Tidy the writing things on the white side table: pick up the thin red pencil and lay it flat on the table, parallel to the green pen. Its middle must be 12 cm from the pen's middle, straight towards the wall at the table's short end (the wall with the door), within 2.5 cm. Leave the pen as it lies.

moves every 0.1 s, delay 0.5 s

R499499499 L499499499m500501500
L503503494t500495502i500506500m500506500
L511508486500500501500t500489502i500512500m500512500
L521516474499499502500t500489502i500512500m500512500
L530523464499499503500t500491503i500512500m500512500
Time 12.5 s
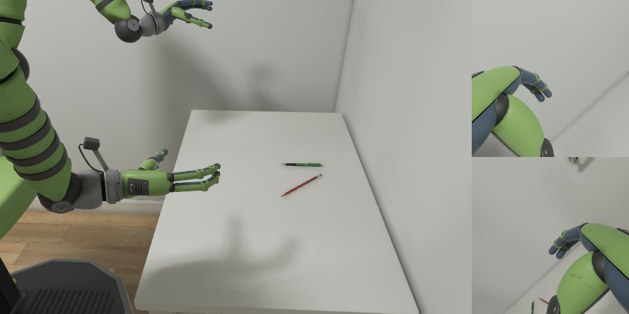C535 R474617408553521582584497446118t515472641i523610644m506610644e406519355 L478577545599513508506519402118t515527641i523390644m506390644e366504521

L536528457499498504500t500490500i500512500m500512500
L538532455499499505500i500512500m500512500
L539533454499498505500t500495498i500512500m500512500
L538534454498499505500t500496500i500512500m500512500
L538534454498498505500t500493499i500512500m500512500
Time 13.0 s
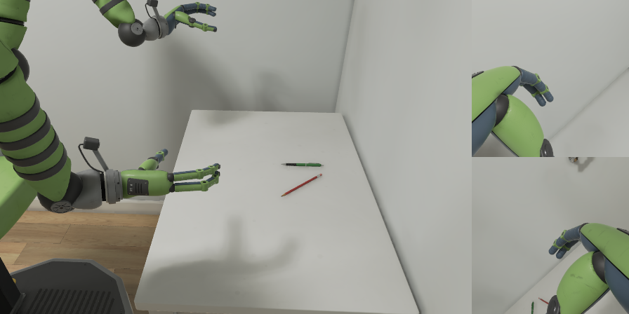C535 R474617408553521582584497446118t515472641i523610644m506610644e406519355 L482580540599515509506518402100t515517643i523402644m506402644e370505521

L537535455498499505500t500490499i500512500m500512500
L537535455499498505500t500493501i500512500m500512500
R499499500 L537536455499498505500t500491501i500512500m500512500
L537537456498498505500t500488502i500507500m500507500
L536538456498498505500t500488501i500505500m500505500
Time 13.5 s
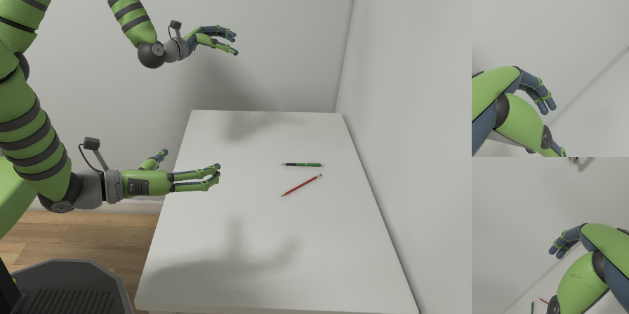C535 R474617408553521582584497446118t515472641i523610644m506610644e406519355 L498593523597521510507517402073t515509645i523421644m506421644e392513518

L535539458498499506500t500488501i500503500m500503500
L535541459498498506500t500488500
L534542459498498506500t500499500
L534543460498498506500t500492501i499507498m500504499
L533545461498498507500t499497500i500501500m500501500
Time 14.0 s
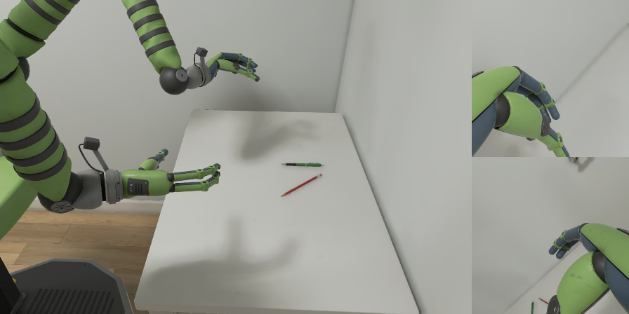C535 R474617408553521582584497446118t515472641i523610644m506610644e406519355 L513608505595528513509515401041t515493646i523438644m506437644e413525509

L532546463498498507500t500493500i500503499m500501499
L530549465498498508500t501485500i499506497m500504498
L528550466497498508500t500499500i500499500m500499500
L526553469497498508500i500496501m500498501e522554474
L523555472497497509500e519556476
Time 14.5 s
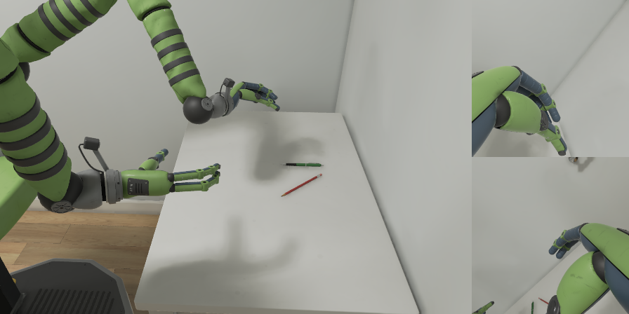C535 R474617408553521582584497446118t515472641i523610644m506610644e406519355 L528626489592536514510513401023t515481647i523443643m506442643e429541498

L519553477497498508500
L514546483498498507500
L508533489498499505500
L504518494499499503500
hold
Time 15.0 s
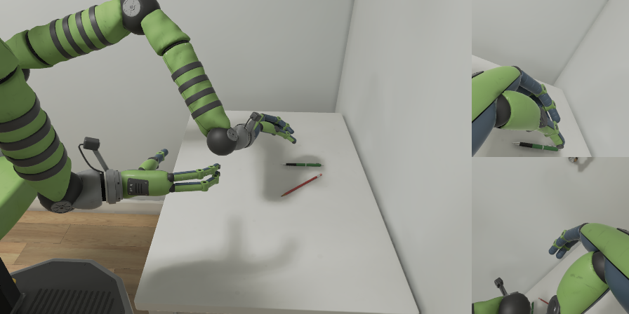C535 R474617407553521582584497446118t515472641i523610644m506610644e406519355 L540647476587547516512511401019t515476647i523442643m506441643e439560486

hold
hold
hold
hold
hold
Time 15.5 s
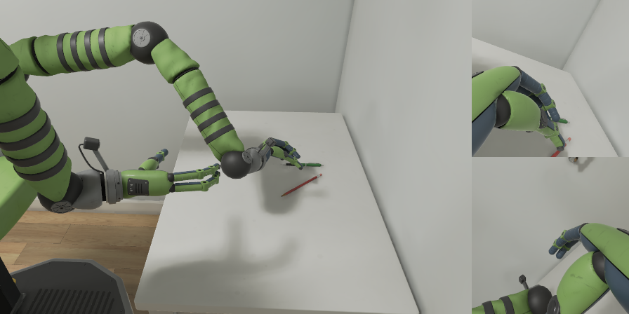C535 R474617408553521582584497446118t515472641i523610644m506610644e406519355 L544662470582554517514510401021t515477647i523441643m506441644e444576479

L498498500
hold
hold
L499498500
hold
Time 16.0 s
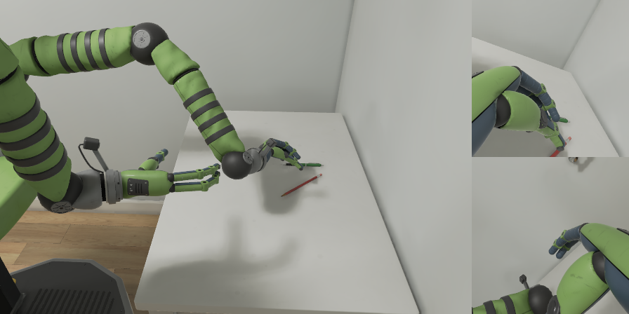C535 R474617407553521582584497446118t515472641i523610644m506610644e406519355 L544663470582554517514510401021t515477647i523441643m506441644e444577479

hold
hold
L502505497498499505500
L506511494497497509500
L509517492496495514500
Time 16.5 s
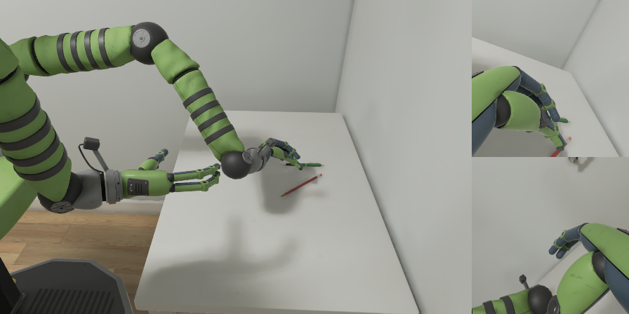C535 R474617407553521582584497446118t515472641i523610644m506610644e406519355 L544662470582554517514510401021t515477647i523441643m506441644e444576479

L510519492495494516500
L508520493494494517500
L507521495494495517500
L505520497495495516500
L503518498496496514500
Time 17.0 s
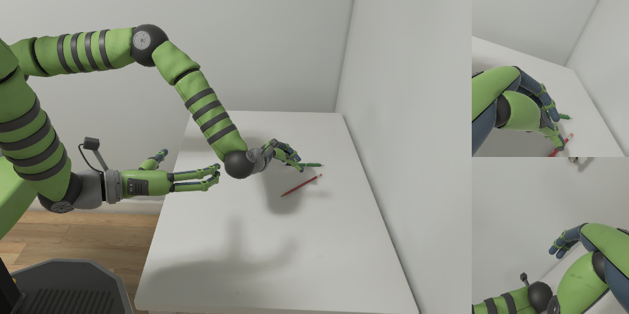C535 R474617408553521582584497446118t515472641i523610644m506610644e406519355 L545665469579559517515508402021t515477647i523441643m506441644e444578478

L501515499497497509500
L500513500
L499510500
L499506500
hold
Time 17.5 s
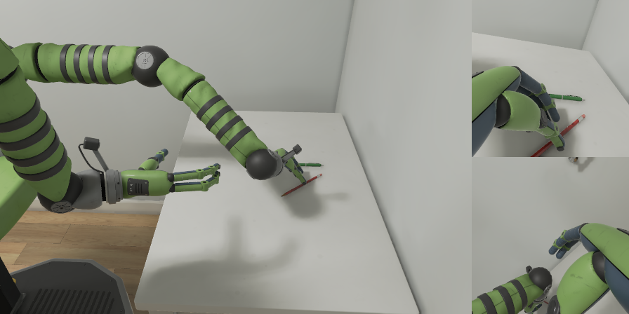C535 R474617407553521582584497446118t515472641i523610644m506610644e406519355 L548674467561577518522506403021t515477647i523441643m506441644e445589473

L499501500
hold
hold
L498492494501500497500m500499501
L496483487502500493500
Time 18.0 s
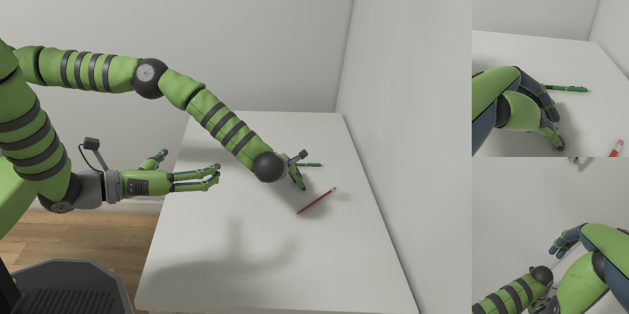C535 R474617407553521582584497446118t515472641i523610644m506610644e406519355 L548679466556581518523505403021t515477647i523441643m506441643e445596470

L495479475503499490500
L494480467503499488500
L493487461503498489500
L493493457503499489500
L493498457503499489500
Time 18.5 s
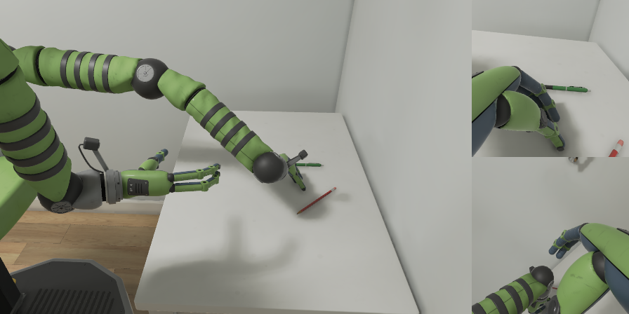C535 R474617407553521582584497446118t515472641i523610644m506610644e406519355 L548678466557580518523505403021t515477647i523441643m506440644e445596470

L493504458503499489500
L494510463503499488500
L495516471503499488500
L496517482502499491500
L497515491
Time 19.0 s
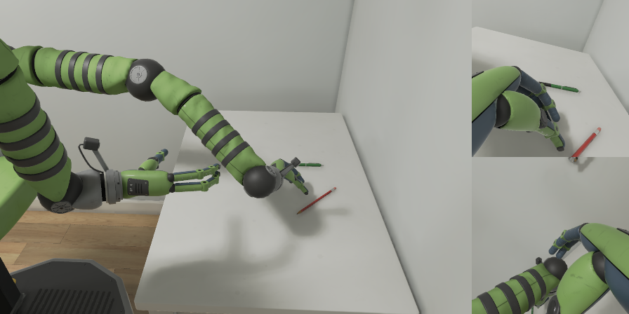C535 R474617407553521582584497446118t515472641i523610644m506610644e406519355 L546672452568570522525506403022t515477647i523441643m506440644e444594462

L498510498
L499507500
hold
hold
hold
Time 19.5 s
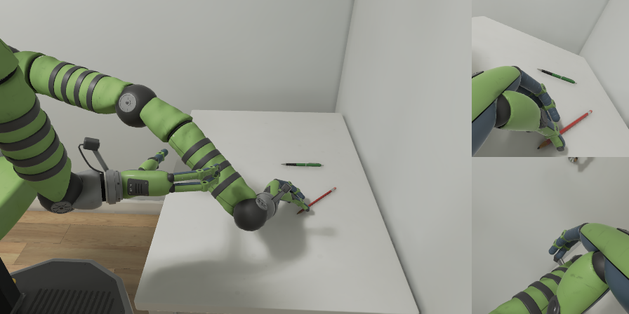C535 R474617407553521582584497446118t515472641i523610644m506610644e406519355 L545676440577558526528506404022t515477647i523441643m506440644e439605449

hold
Lm500501500
L499500500t500498500i500501501m500503500
Lt500496500i500503501m500506500
Li500504501
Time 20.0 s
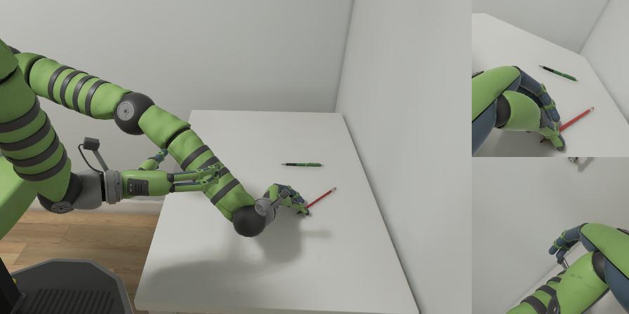C535 R474617407553521582584497446118t515472641i523610644m506610644e406519355 L545679439578557526528506404022t515477647i523441643m506440644e438609447

Lt500496500i500506500m500506500
Lt500496499i500506499m500506499
Li500506499m500506499
Lt500496500i500505500m500506500
Lt500495499i500504500m500505500
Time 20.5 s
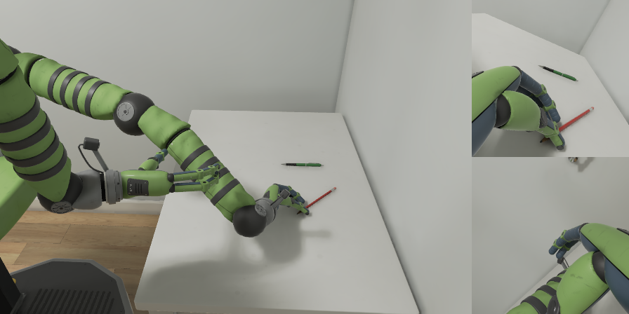C535 R474617407553521582584497446118t515472641i523610644m506610644e406519355 L545679439578557526528506404017t515475647i523443644m506443644e438609446

Lt500495499i500505500m500505500
Lm499505500
L498500501t500499500i500501500m499502499
L495499504498500503500t500496500i499502498m499502498
L491499509495501507500t500494500i499504498m500503498
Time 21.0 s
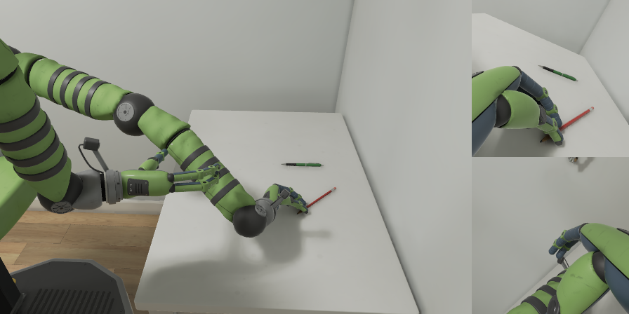C535 R474617407553521582584497446118t515472641i523610644m506610644e406519355 L545679439578557526528506404003t515469646i523451644m507450644e438609446

L484497515492501513500
L479496521489502518500
L476496524487502521500
L475496525487502522500
L475497525487502523500
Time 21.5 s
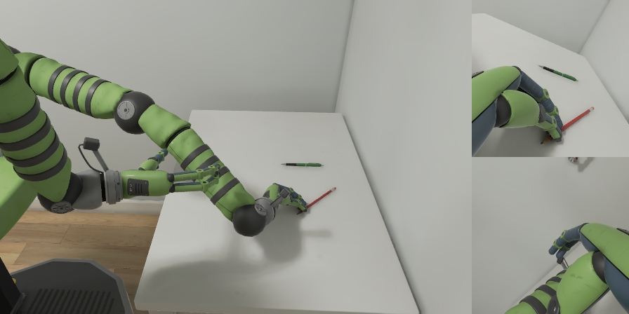C535 R474617407553521582584497446118t515472641i523610644m506610644e406519355 L545679440577559526528505404000t515465646i523454644m506454643e438608447

L475497525487502523500
L476498526486502523500
L476498526486502523500
L476499526486502523500
L476500526486502524500
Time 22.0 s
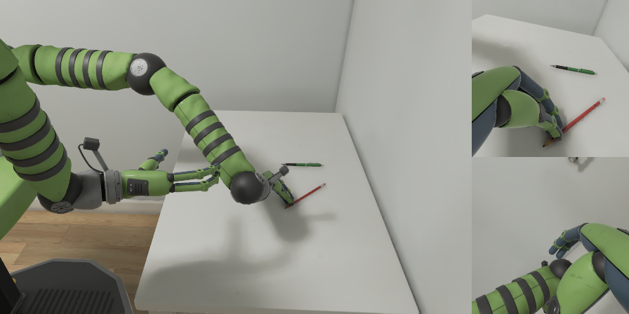C535 R474617407553521582584497446118t515472641i523610644m506610644e406519355 L536678447561578513525497403000t516464646i523454644m506455643e444591464

L477501526487502523500
L477501525487502523500
L477501523488502521500
L479502519490502518500t500495500i500502499
L484502512493501512500t499500500i500498500m500497500
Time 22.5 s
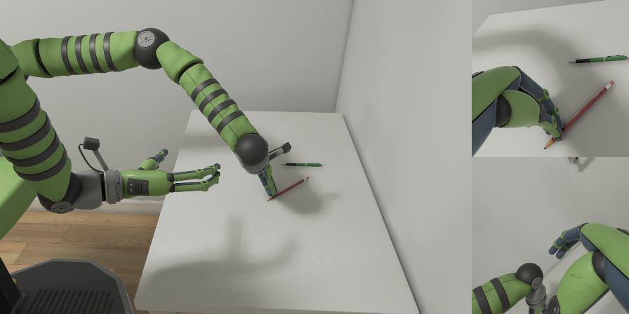C535 R474617407553521582584497446118t515472641i523610644m506610644e406519355 L525678456534594496525487404000t516465646i523454644m506455643e445581483

Lt500509500i501490500m500490500
Lt500515500i500485500m500486501
L498498500m500487501
Li500492500
Lt500504500i500495501
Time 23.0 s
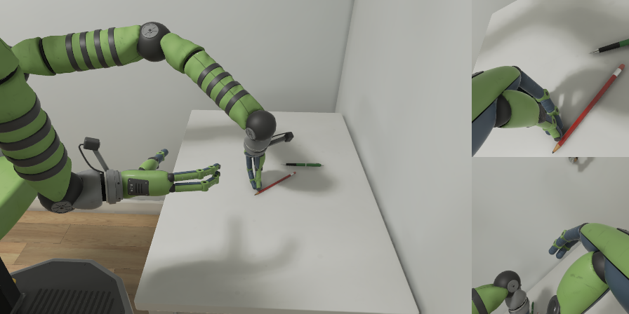C535 R474617408553521582584497446118t515472641i523610644m506610644e406519355 L515679464506598480528479406000t515464646i523454644m506455643e444581497

hold
Li499497501
L499501500i500497501
L499502500t500501500
Li500497501
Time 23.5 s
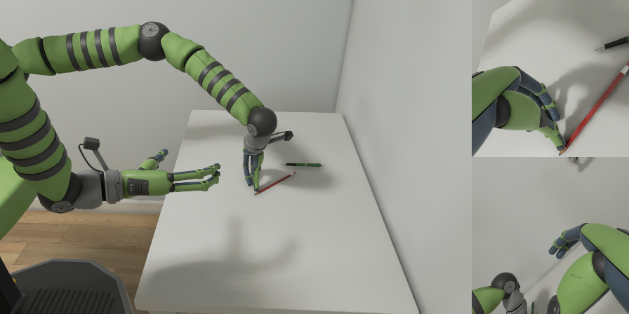C535 R474617408553521582584497446118t515472641i523610644m506610644e406519355 L513679464503597477528478407023t515477647i523440643m506439644e443582499

L499502500
Li500496501
Li501496501
hold
hold
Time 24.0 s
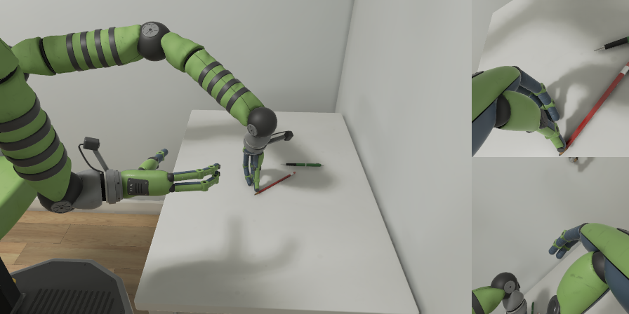C535 R474617408553521582584497446118t515472641i523610644m506610644e406519355 L513679465503597478528478407025t515479647i523439643m506439644e443582499

L501492500500496500500t500499500i501498501m500501500
L505484501500491500500t500494500i500501500m500502499
L514478503500486500500t500487500i499506498m500505498
L522479505500482500500t501481500i498511497m500506498
L527489506500480500500t500504500i500500501m500500501
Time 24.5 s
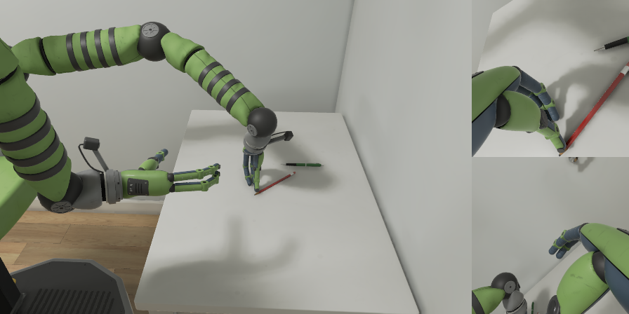C535 R474617408553521582584497446118t515472641i523610644m506610644e406519355 L513679465503597478528478407025t515479647i523439643m506439644e443582499

L527500506500480500500i501496502
L522509505500481499500
L514514504500484499500
L507515503500489499500
L503514501
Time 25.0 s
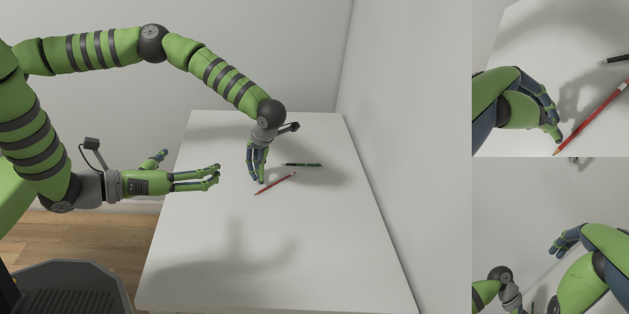C535 R474617408553521582584497446118t515472641i523610644m506610644e406519355 L518673466506597478542478412004t515465647i522446641m506444642e444582496

L500511500
L499507500
hold
L499502500500500500500
Lm500499500
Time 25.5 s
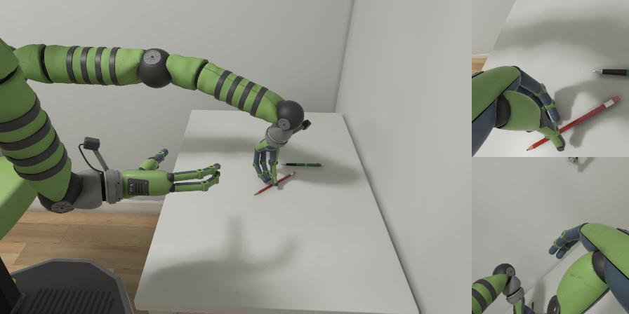C535 R474617408553521582584497446118t515472641i523610644m506610644e406519355 L526677467511597480561477424022t515477647i523441644m506441644e445594483

hold
Li501498502
hold
L498502499i501497502
hold
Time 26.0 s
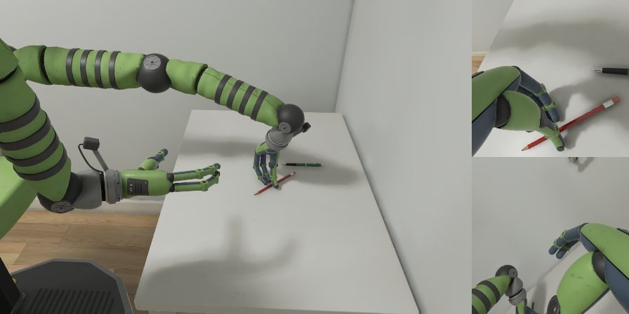C535 R474617408553521582584497446118t515472641i523610644m506610644e406519355 L526679468511597481562478424021t515477647i523442643m506441644e445597481

L499503499t500495500i500504501m500505500
hold
L499503499i500504501m500505500
Lt500496500i500504501m500505500
Lt500496500i501504501m500505500
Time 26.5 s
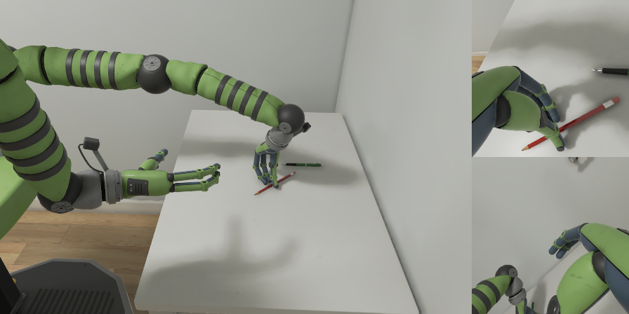C535 R474617407553521582584497446118t515472641i523610644m506610644e406519355 L526679468511597481562478425021t515478647i523443643m506440644e445598481

Li501504501m500505500
Lt500497499i500504500m500505500
Lt500502500i500499501m500505500
Lt500498500i500501500m500500499
Lt500494500i499502499m500500499
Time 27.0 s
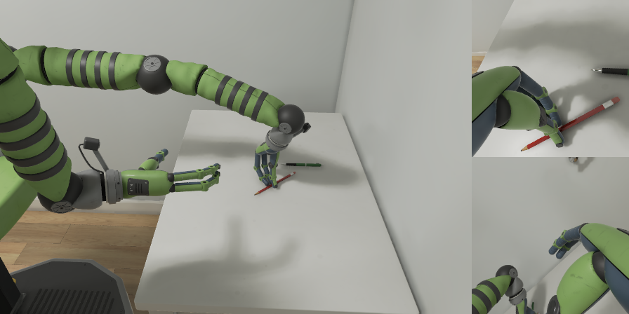C535 R474617408553521582584497446118t515472641i523610644m506610644e406519355 L527679468511597481562478425008t515472647i523451643m506448644e445598481

hold
Li499502499m500501500
Lt501494500i500503499
hold
hold
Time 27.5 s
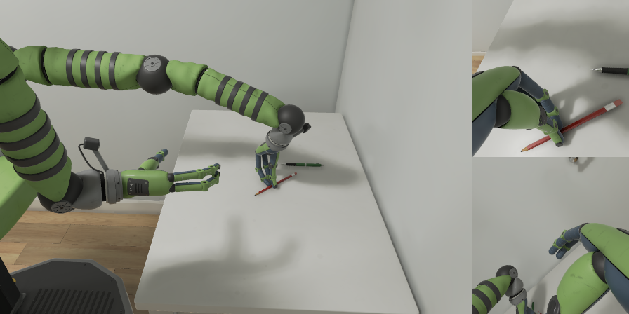C535 R474617408553521582584497446118t515472641i523610644m506610644e406519355 L527680468512597481562478425003t515471646i523455643m506453643e445598481

L498500500
L498499500
L498498500
L498496500
L498492500
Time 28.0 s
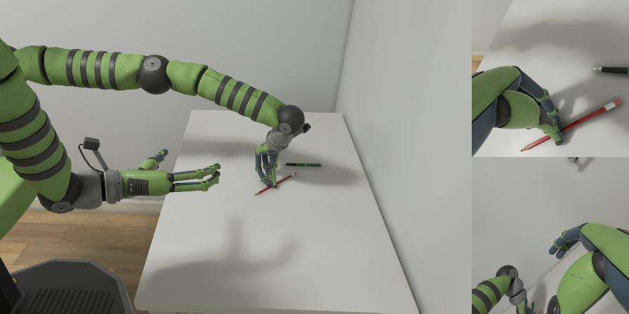C535 R474617407553521582584497446118t515472641i523610644m506610644e406519355 L527680467512597480562478425001t515470646i523455643m506453643e445598481

L498487500
L498479500m500502499
L498475500
L499479500
L499487500
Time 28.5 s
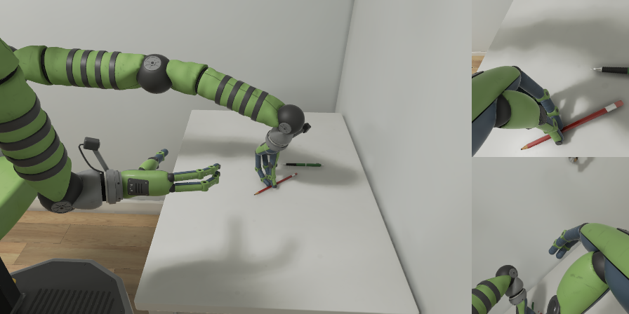C535 R474617408553521582584497446118t515472641i523610644m506610644e406519355 L526679467511597480562478424000t515469646i523455643m506453643e445597481

hold
hold
L498498500
hold
hold
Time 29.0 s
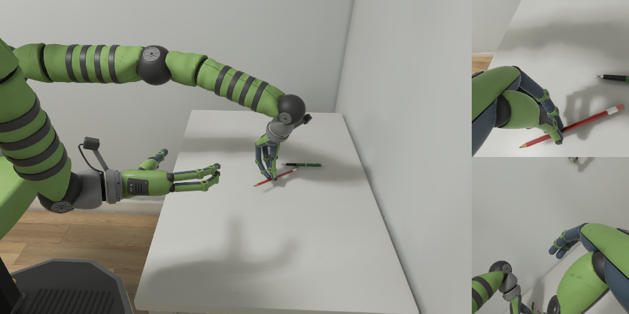C535 R474617408553521582584497446118t515472641i523610644m506610644e406519355 L526672467512597480562478424000t515469646i523455643m506453643e445592483

hold
L503495510501503499500
L507491521502507498500
L514486536502512496500
L518483547503516495500
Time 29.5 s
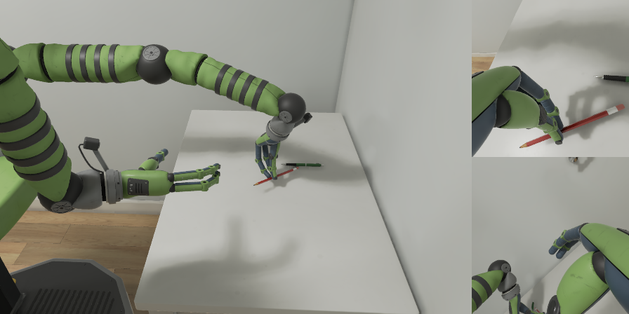C535 R474617408553521582584497446118t515472641i523610644m506610644e406519355 L526671467511597480562478424000t515469646i523455643m506453643e445592483

L520483554503518495500
L522484557503519494500
L522487559503518494500
L523490559503518494500
L523495560502519494500
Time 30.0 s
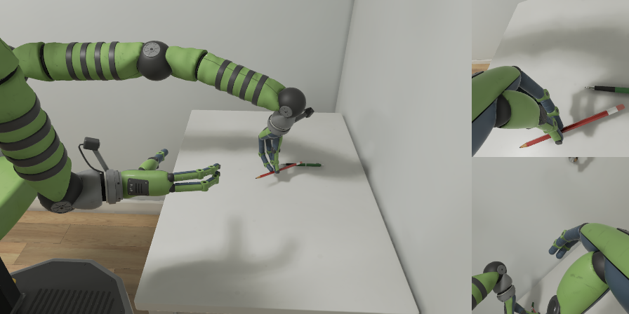C535 R474617408553521582584497446118t515472641i523610644m506610644e406519355 L529669474512597481555477419000t515469646i523455643m506453643e445590486

L523499559502520493500
L522505557502521492500
L520511553502521492500
L516518544501520492500
L513523534501518493500t500496500i499503499
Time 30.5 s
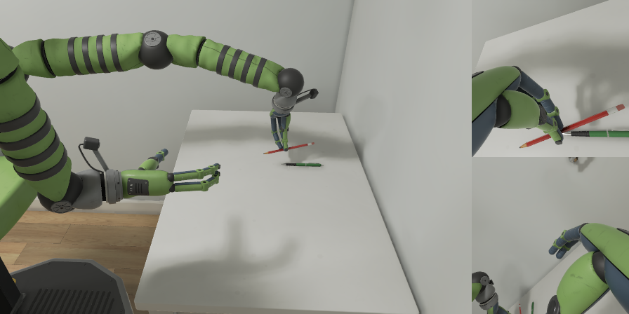C535 R474617408553521582584497446118t515472641i523610644m506610644e406519355 L539664497514597481531478408000t515469646i523455643m506453643e444587496

L508526523500513495500
L505526515500509496500
L503523508m500501500
L501519505
L500513502t500499499i500502499m500500501
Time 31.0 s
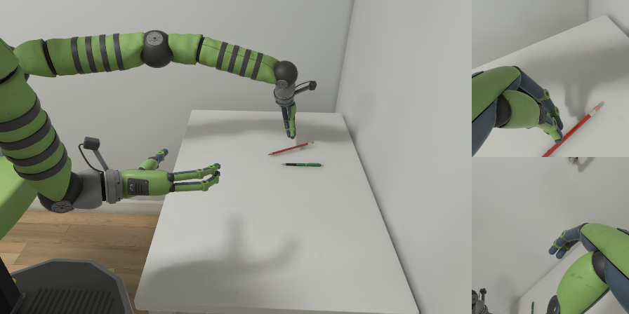C535 R474617408553521582584497446118t515472641i523610644m506610644e406519355 L548668518518596478502478403000t515467646i523456643m506454643e442589506

L499508500
L498505499
Lt501497500m500501500
Lm500502499
hold
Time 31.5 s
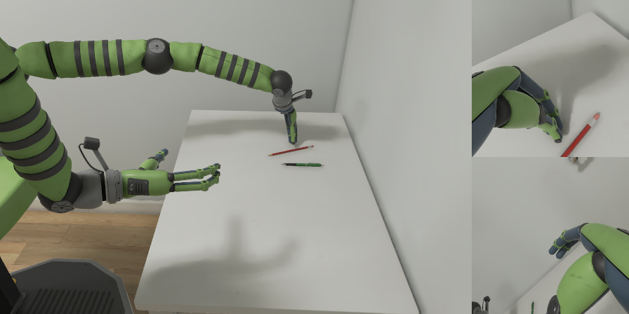C535 R474617408553521582584497446118t515472641i523610644m506610644e406519355 L550677524519595476490478403000t515467646i523456643m506455643e441596510

Lt500497500
hold
L498494498501500497500t500498500i499500500m500499500
L497486496504499493500t500503500i501494500m500494500
L495479493506499489500t500509501i500488501m500490500
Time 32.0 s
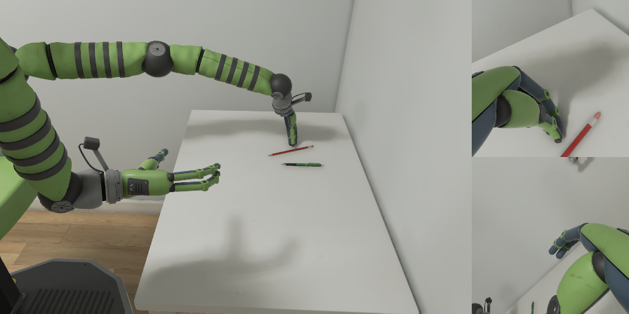C535 R474617408553521582584497446118t515472641i523610644m506610644e406519355 L550679524519595476490478403000t515467646i523456643m506455643e441598509

L492478487508498485500t500510501i501487501m500487501
L488482481510497482500i499490500
L487491476511497480500
L487500475511497479500
L488510480510498480500
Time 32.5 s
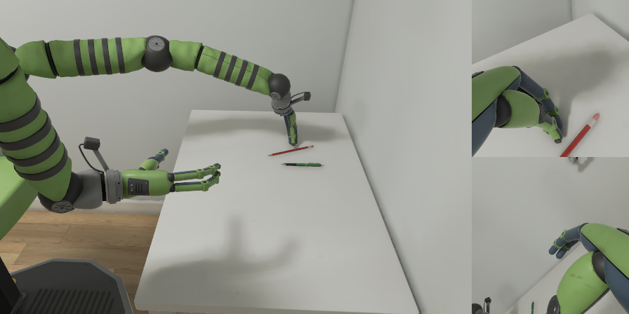C535 R474617408553521582584497446118t515472641i523610644m506610644e406519355 L550677523523595479490481402000t515468646i524453643m506452643e441595512

L491515485509498482500
L494516491506499487500
L497515495
L499510497
L499506499
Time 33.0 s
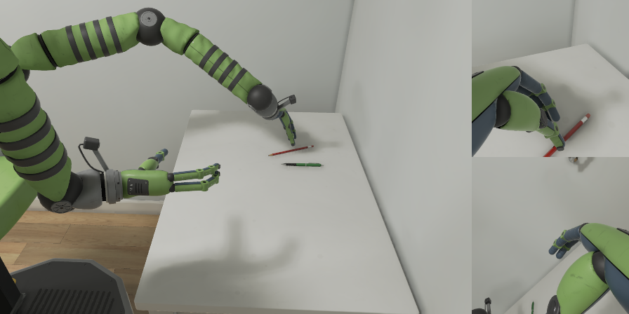C535 R474617408553521582584497446118t515472641i523610644m506610644e406519355 L548673517547588493491497400021t515477647i523440643m506441644e437577517

hold
L499501500
L499500500
hold
hold
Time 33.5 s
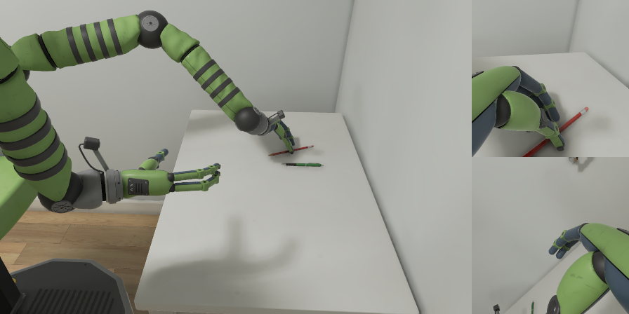C535 R474617408553521582584497446118t515472641i523610644m506610644e406519355 L547678514559581499492505400021t515477647i523440643m506441644e439578514

hold
Lm499499500
L499500500t500498500i500502501m500503500
Lt500496500i500504501m500505500
Li500505500
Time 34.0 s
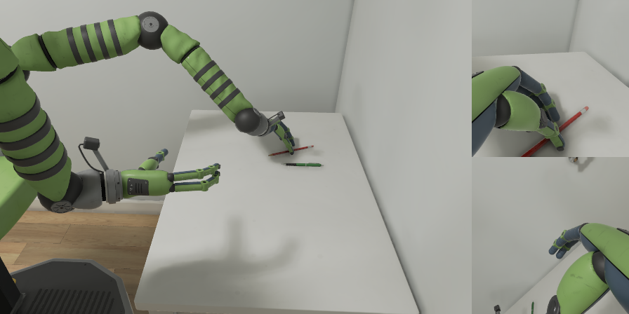C535 R474617408553521582584497446118t515472641i523610644m506610644e406519355 L547679514559581500492505400021t515477647i523440643m506441644e439579514

Lt500497500i500506500m500505500
Lt500497499i500506499m500505500
Lt500497499i500506500m500505500
Lt500497500i500506500m500505500
Lt500495500i500505500m499505500
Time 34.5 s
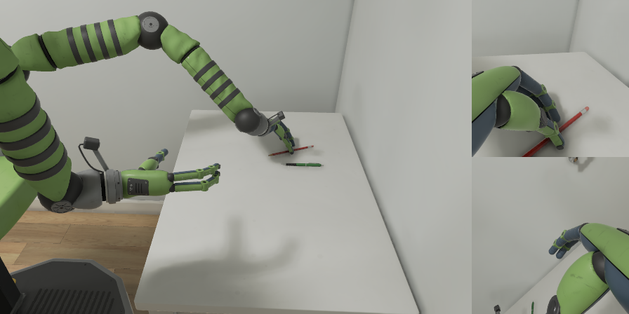C535 R474617408553521582584497446118t515472641i523610644m506610644e406519355 L547679514559581500492505400016t515475647i523443644m506444644e439579514

Lt500495500i500504500m499505500
Lm500505500
Lt500497499
L497500499499500504500t500501500m500501500
L495499500497500508500t500496500i499503498m499501499
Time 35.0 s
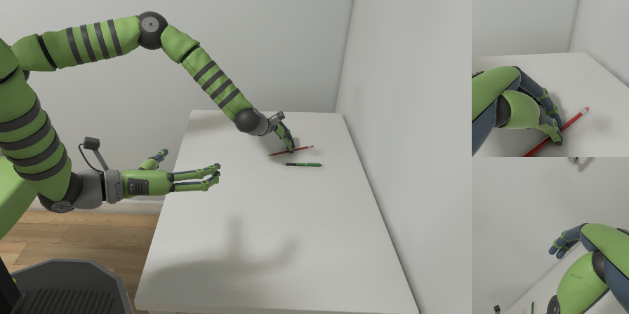C535 R474617408553521582584497446118t515472641i523610644m506610644e406519355 L547679514559581500492505400004t515470646i523452644m507450644e439579514

L492499503495501514500i499504498
L489498506493501519500t500495499
L488498507493502522500t500495500m500501500
L488498507492502524500
L488498507492502524500
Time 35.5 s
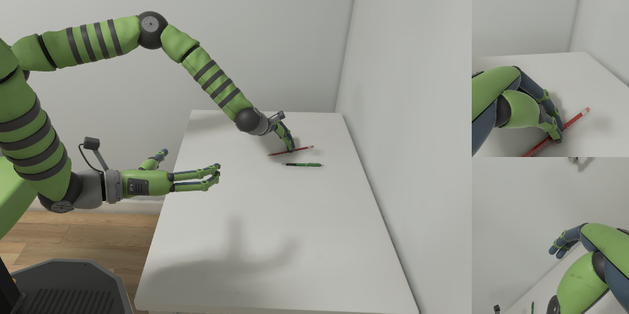C535 R474617408553521582584497446118t515472641i523610644m506610644e406519355 L546679514558582499492505400000t515468646i523455644m506454644e439579514

L487499508492502525500
L487500508492502525500
L486501507492502524500
L485501506493502522500
L485502505494502518500
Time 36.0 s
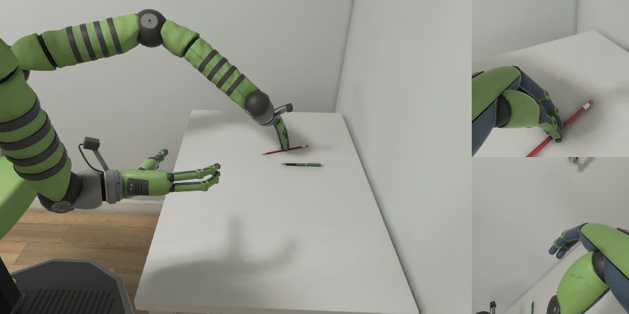C535 R474617408553521582584497446118t515472641i523610644m506610644e406519355 L542679516534594491491494401000t515467646i523456644m506454644e438578517

L488502502496502512500t499500500i500498500m500497500
L492501501498501507500t499507500i501490500m500489500
Lt499512500i500486500m500485500
Lt500512500i500486500m500488500
Lt500510500
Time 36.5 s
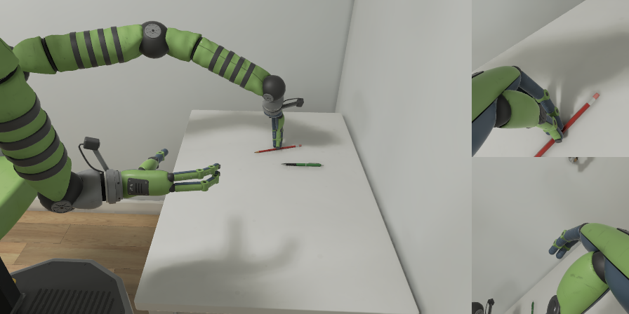C535 R474617408553521582584497446118t515472641i523610644m506610644e406519355 L535678519503598480493481402000t515467646i523456644m506455643e439586515

Lt500504500i500494501
Lt500501500
L499499500i500496501
L499500500
L499501500
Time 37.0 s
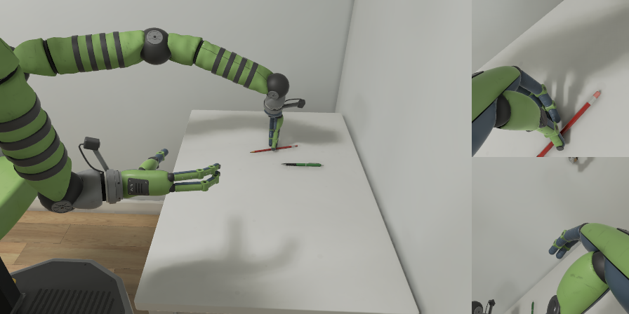C535 R474617408553521582584497446118t515472641i523610644m506610644e406519355 L533679519495597477493477403022t515478647i523442643m506440643e440590513

L499502500i501497501
hold
Li501496502
hold
Li501495502
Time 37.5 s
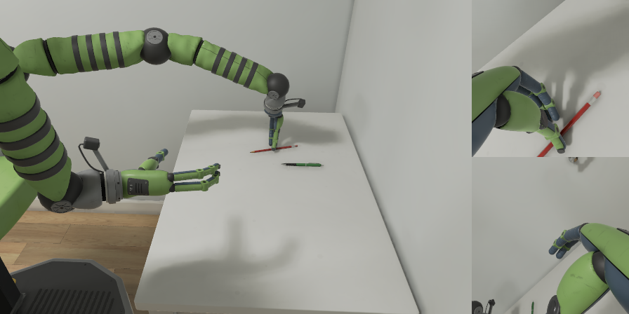C535 R474617408553521582584497446118t515472641i523610644m506610644e406519355 L533679519495597478493477403026t515480647i523439643m506439643e440590513

hold
L498500498500497500500i502494502
L497499497500491500500
L495498496500486500500i501493502
L494499495500483500500i501494502
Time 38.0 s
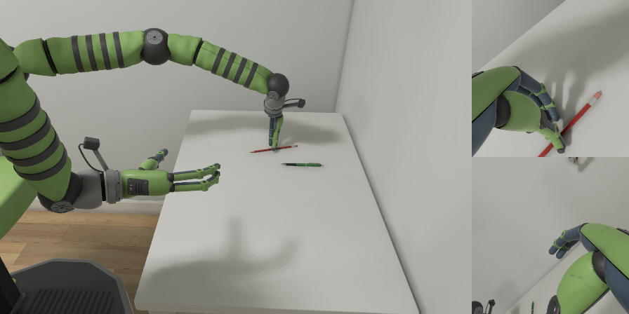C535 R474617408553521582584497446118t515472641i523610644m506610644e406519355 L533679519495597478493478403025t515480647i523440643m506439643e440590513

L493500495500482500500
L493501495499481500500i500497501
L494503495499484500500i500498501
L495505496i499499501
Li499500501
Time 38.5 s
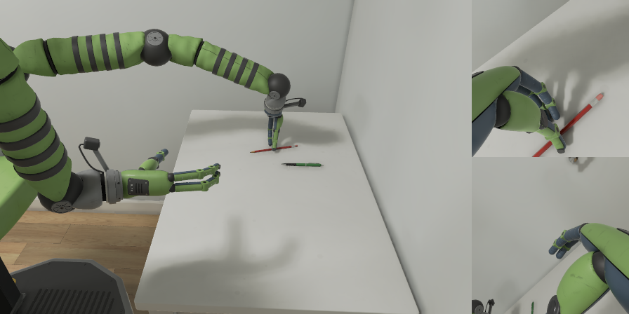C535 R474617408553521582584497446118t515472641i523610644m506610644e406519355 L532678518497597478503478403027t515480647i524437644m506439643e441590512

Lt500497500i499503500m500502500
L497505497t500495500i500506500m500504501
Lt500495500i500506500
Lt500495500i500505500m500505500
Lt500495500i500504501m500506500
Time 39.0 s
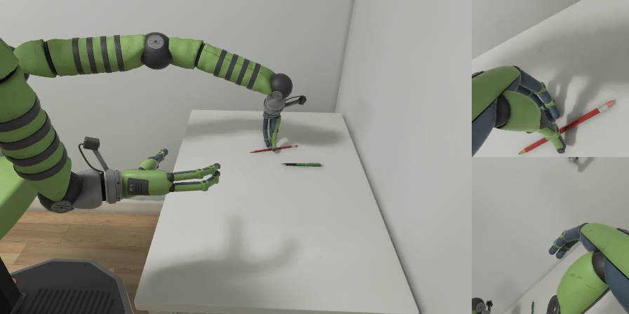C535 R474617408553521582584497446118t515472641i523610644m506610644e406519355 L531678517503597478522478405027t515480647i524437644m506439643e442592509

Lt500495500i500504501m500505500
Lt500496500i500504501m500505500
Lt500496499i500504500m500506499
Lt500496499i500504500
Lt500496499i501501500m500505500
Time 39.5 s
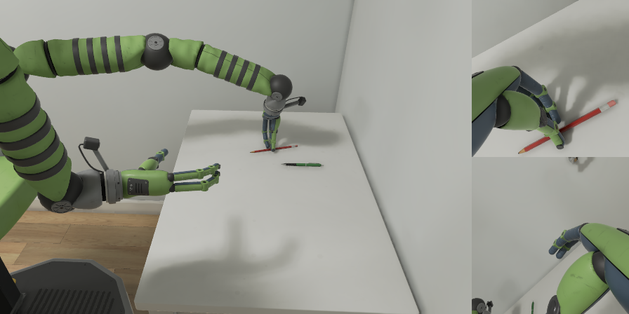C535 R474617408553521582584497446118t515472641i523610644m506610644e406519355 L531679517502597477523478405014t515474647i523446643m506444644e442592509

Lt500498500i500500499m500500499
Lt500495500i499502499m500501499
hold
Lt500494500i499504499m500502499
Li500503499
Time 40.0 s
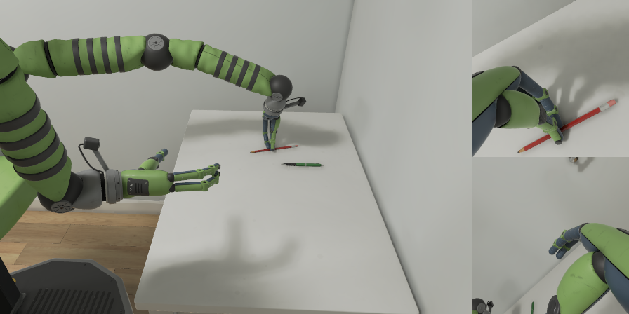C535 R474617408553521582584497446118t515472641i523610644m506610644e406519355 L531679517502597477523477405001t515469646i523453643m506452644e442593509

hold
hold
L499500499
L499499499
L499498499
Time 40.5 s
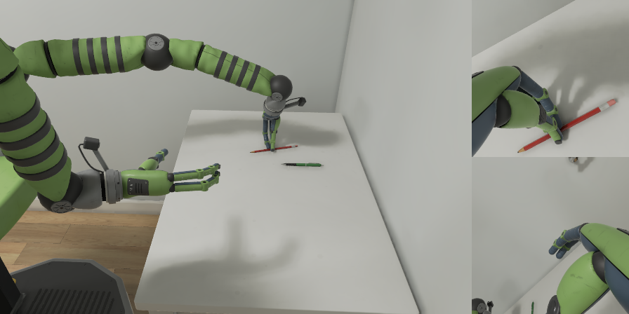C535 R474617408553521582584497446118t515472641i523610644m506610644e406519355 L531680517502597477523477405001t515468646i522453643m506452643e442593509

L498496499
L498492499
L498487499
L499479500
L499474500
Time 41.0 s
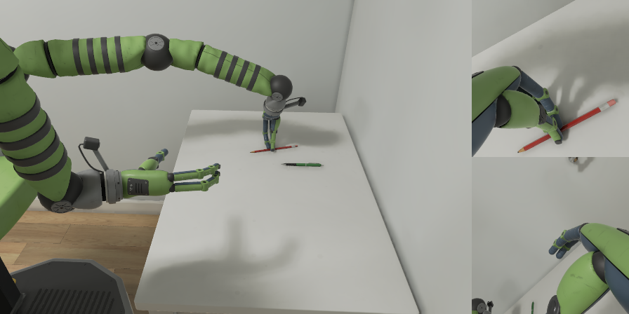C535 R474617408553521582584497446118t515472641i523610644m506610644e406519355 L531679517502597477523477405000t515468646i523453643m506452643e442593509

L499478500
hold
hold
hold
hold
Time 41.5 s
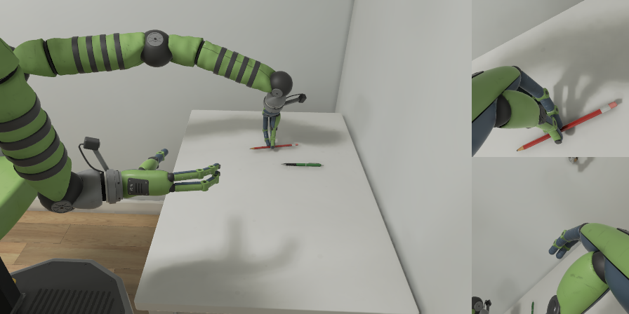C535 R474617408553521582584497446118t515472641i523610644m506610644e406519355 L531675517502597477523477405000t515468646i523454643m506452643e441590510

L505492501502503498500
L513486503503506496500
L524479506504510493500
L532477509505513490500
L536484511506516488500
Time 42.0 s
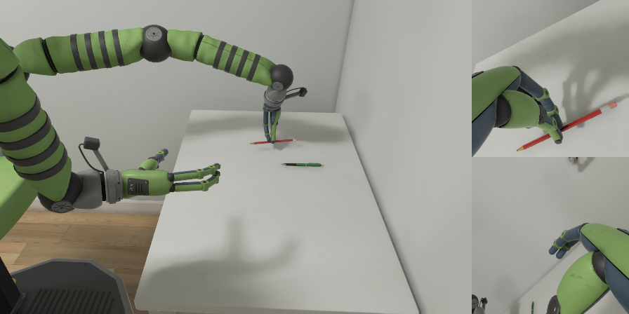C535 R474617408553521582584497446118t515472641i523610644m506610644e406519355 L531671517502597477523477405000t515468646i523454643m506452643e441587510

L537494511506517488500t502495500
L532510509505516488500
L525522507504514489500
L516530505503510491500
L509531503501507494500
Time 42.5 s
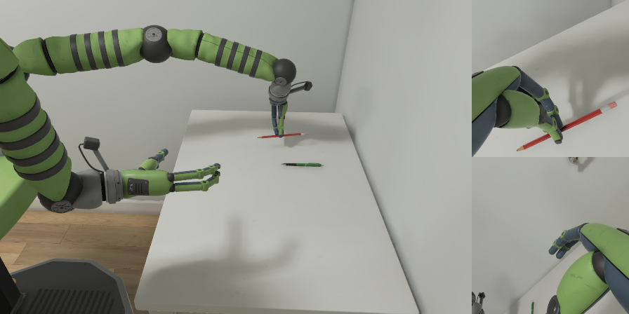C535 R474617408553521582584497446118t515472641i523610644m506610644e406519355 L539666519507598481511480403000t515468646i523454643m506452643e442586508

L504527501
L501521500
L499513500
L498509500501500499500
Lt500495500m500502500
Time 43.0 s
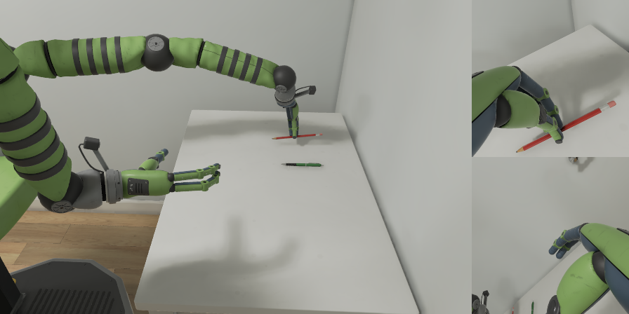C535 R474617408553521582584497446118t515472641i523610644m506610644e406519355 L551671523517597484489486402000t516468646i523454643m506452643e442592506

hold
hold
hold
Lt500498500i500501500m500501500
Lt500499500i500499500m500499500
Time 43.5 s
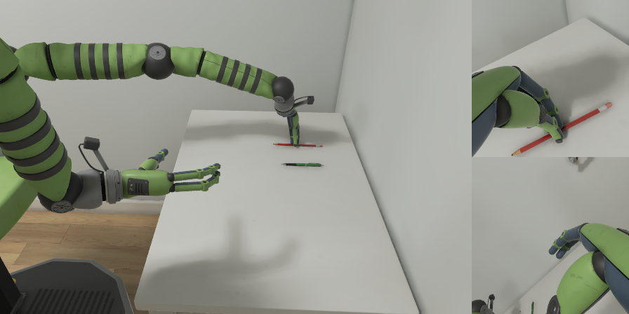C535 R474617408553521582584497446118t515472641i523610644m506610644e406519355 L552679523519597484487486402000t516467646i523454643m506452643e443598505

Lt500501500
Lt500502500i500498500m500498500
Lt500503500i500497500m500497500
Lt500503500i500497500m500496500
Lt500507500i500492500m500490500
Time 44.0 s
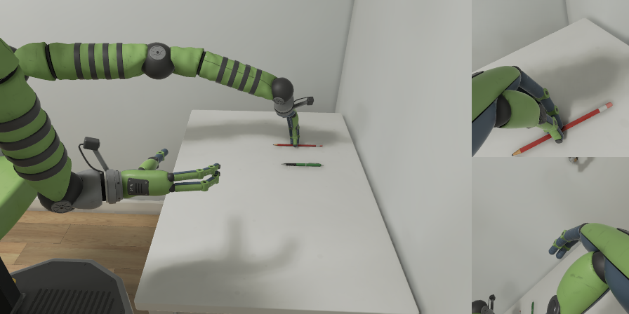C535 R474617408553521582584497446118t515472641i523610644m506610644e406519355 L552679523519597484487487402000t516468646i523454643m506453644e442598505

Lt499505500i500492501m500489501
Lm500490501
Lm500492502
L499496499t500506500i500494500m500489501
L499491500t500507500i500493500m500488502
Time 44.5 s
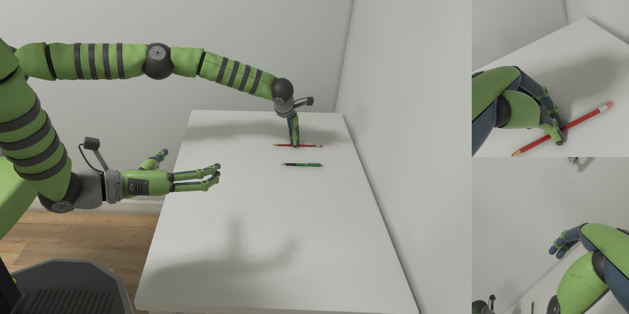C535 R474617408553521582584497446118t515472641i523610644m506610644e406519355 L552679523519597484487487402006t516471646i523450643m506450643e443598505

L498483500500499497500i500495500
L496474499500499493500t500509500i500492500m500492501
L492465499500498488500t500513499i500488500m500493500
L487461497501497485500t500517498i500484500m500490499
L481459496501497482500t500518497i500483500m500488499
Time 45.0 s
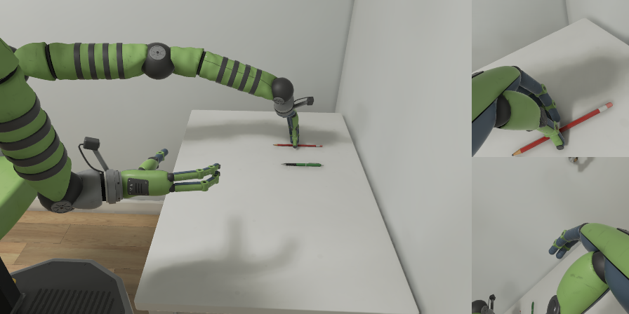C535 R474617408553521582584497446118t515472641i523610644m506610644e406519355 L552679523519597484487487402024t515477647i523440644m506437643e443598505

L474458495501497481500t500515498i500486500m500488500
L466458493500497480500t500510498
L459460492500497480500
L456464491500496481500
L458470491500497484500
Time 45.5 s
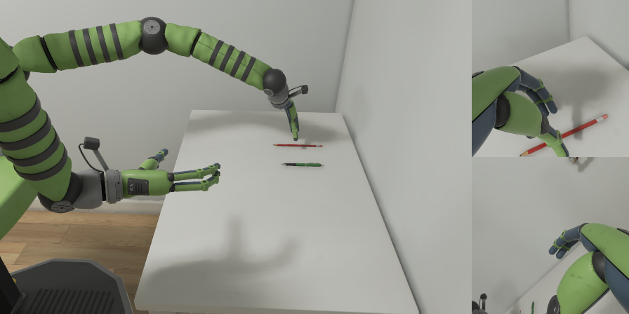C535 R474617408553521582584497446118t515472641i523610644m506610644e406519355 L550668523532594486488489401057t515494646i523423644m506422644e439583515

L466478492500498488500
L478486495500499493500
L489493497
hold
hold
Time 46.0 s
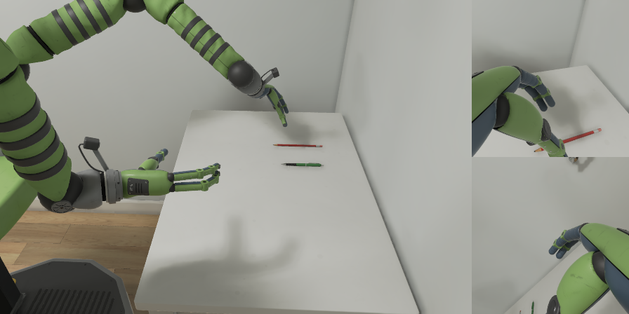C535 R474617408553521582584497446118t515472641i523610644m506610644e406519355 L538651521557582489490494401079t515506644i523412644m506412644e427556525

hold
hold
hold
hold
hold
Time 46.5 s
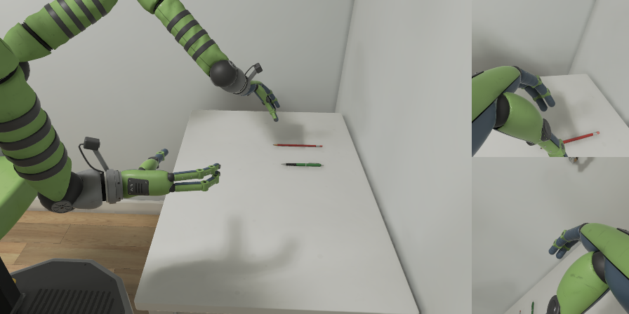C535 R474617408553521582584497446118t515472641i523610644m506610644e406519355 L532647519564577490491495401079t515506644i523412644m506412644e422547526

hold
hold
hold
hold
hold
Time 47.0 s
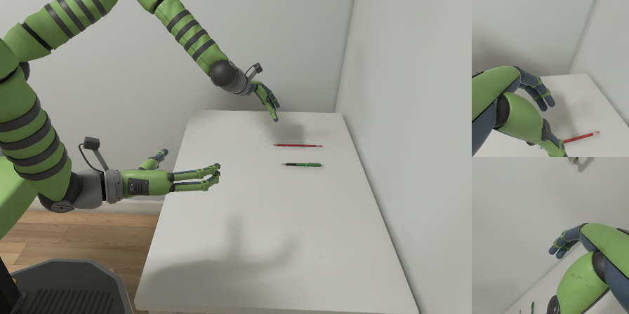C535 R474617408553521582584497446118t515472641i523610644m506610644e406519355 L532647519563577490491495401079t515506644i523412644m506412644e422547526

hold
hold
hold
hold
hold
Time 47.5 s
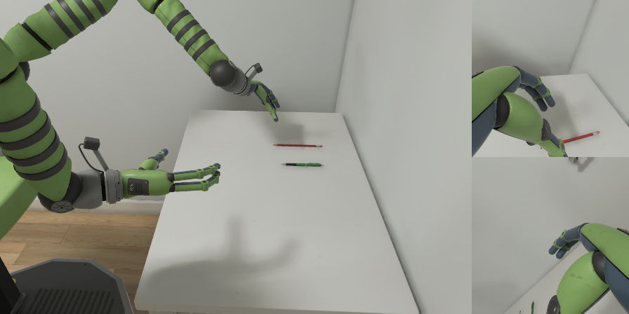C535 R474617408553521582584497446118t515472641i523610644m506610644e406519355 L532647519563577490491495401079t515506644i523412644m506412644e422547526

hold
hold
hold
hold
hold
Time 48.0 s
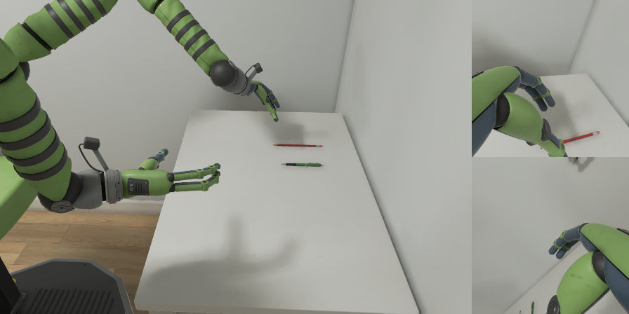C535 R474617408553521582584497446118t515472641i523610644m506610644e406519355 L532647519563577490491495401079t515506644i523412644m506412644e422547526

done
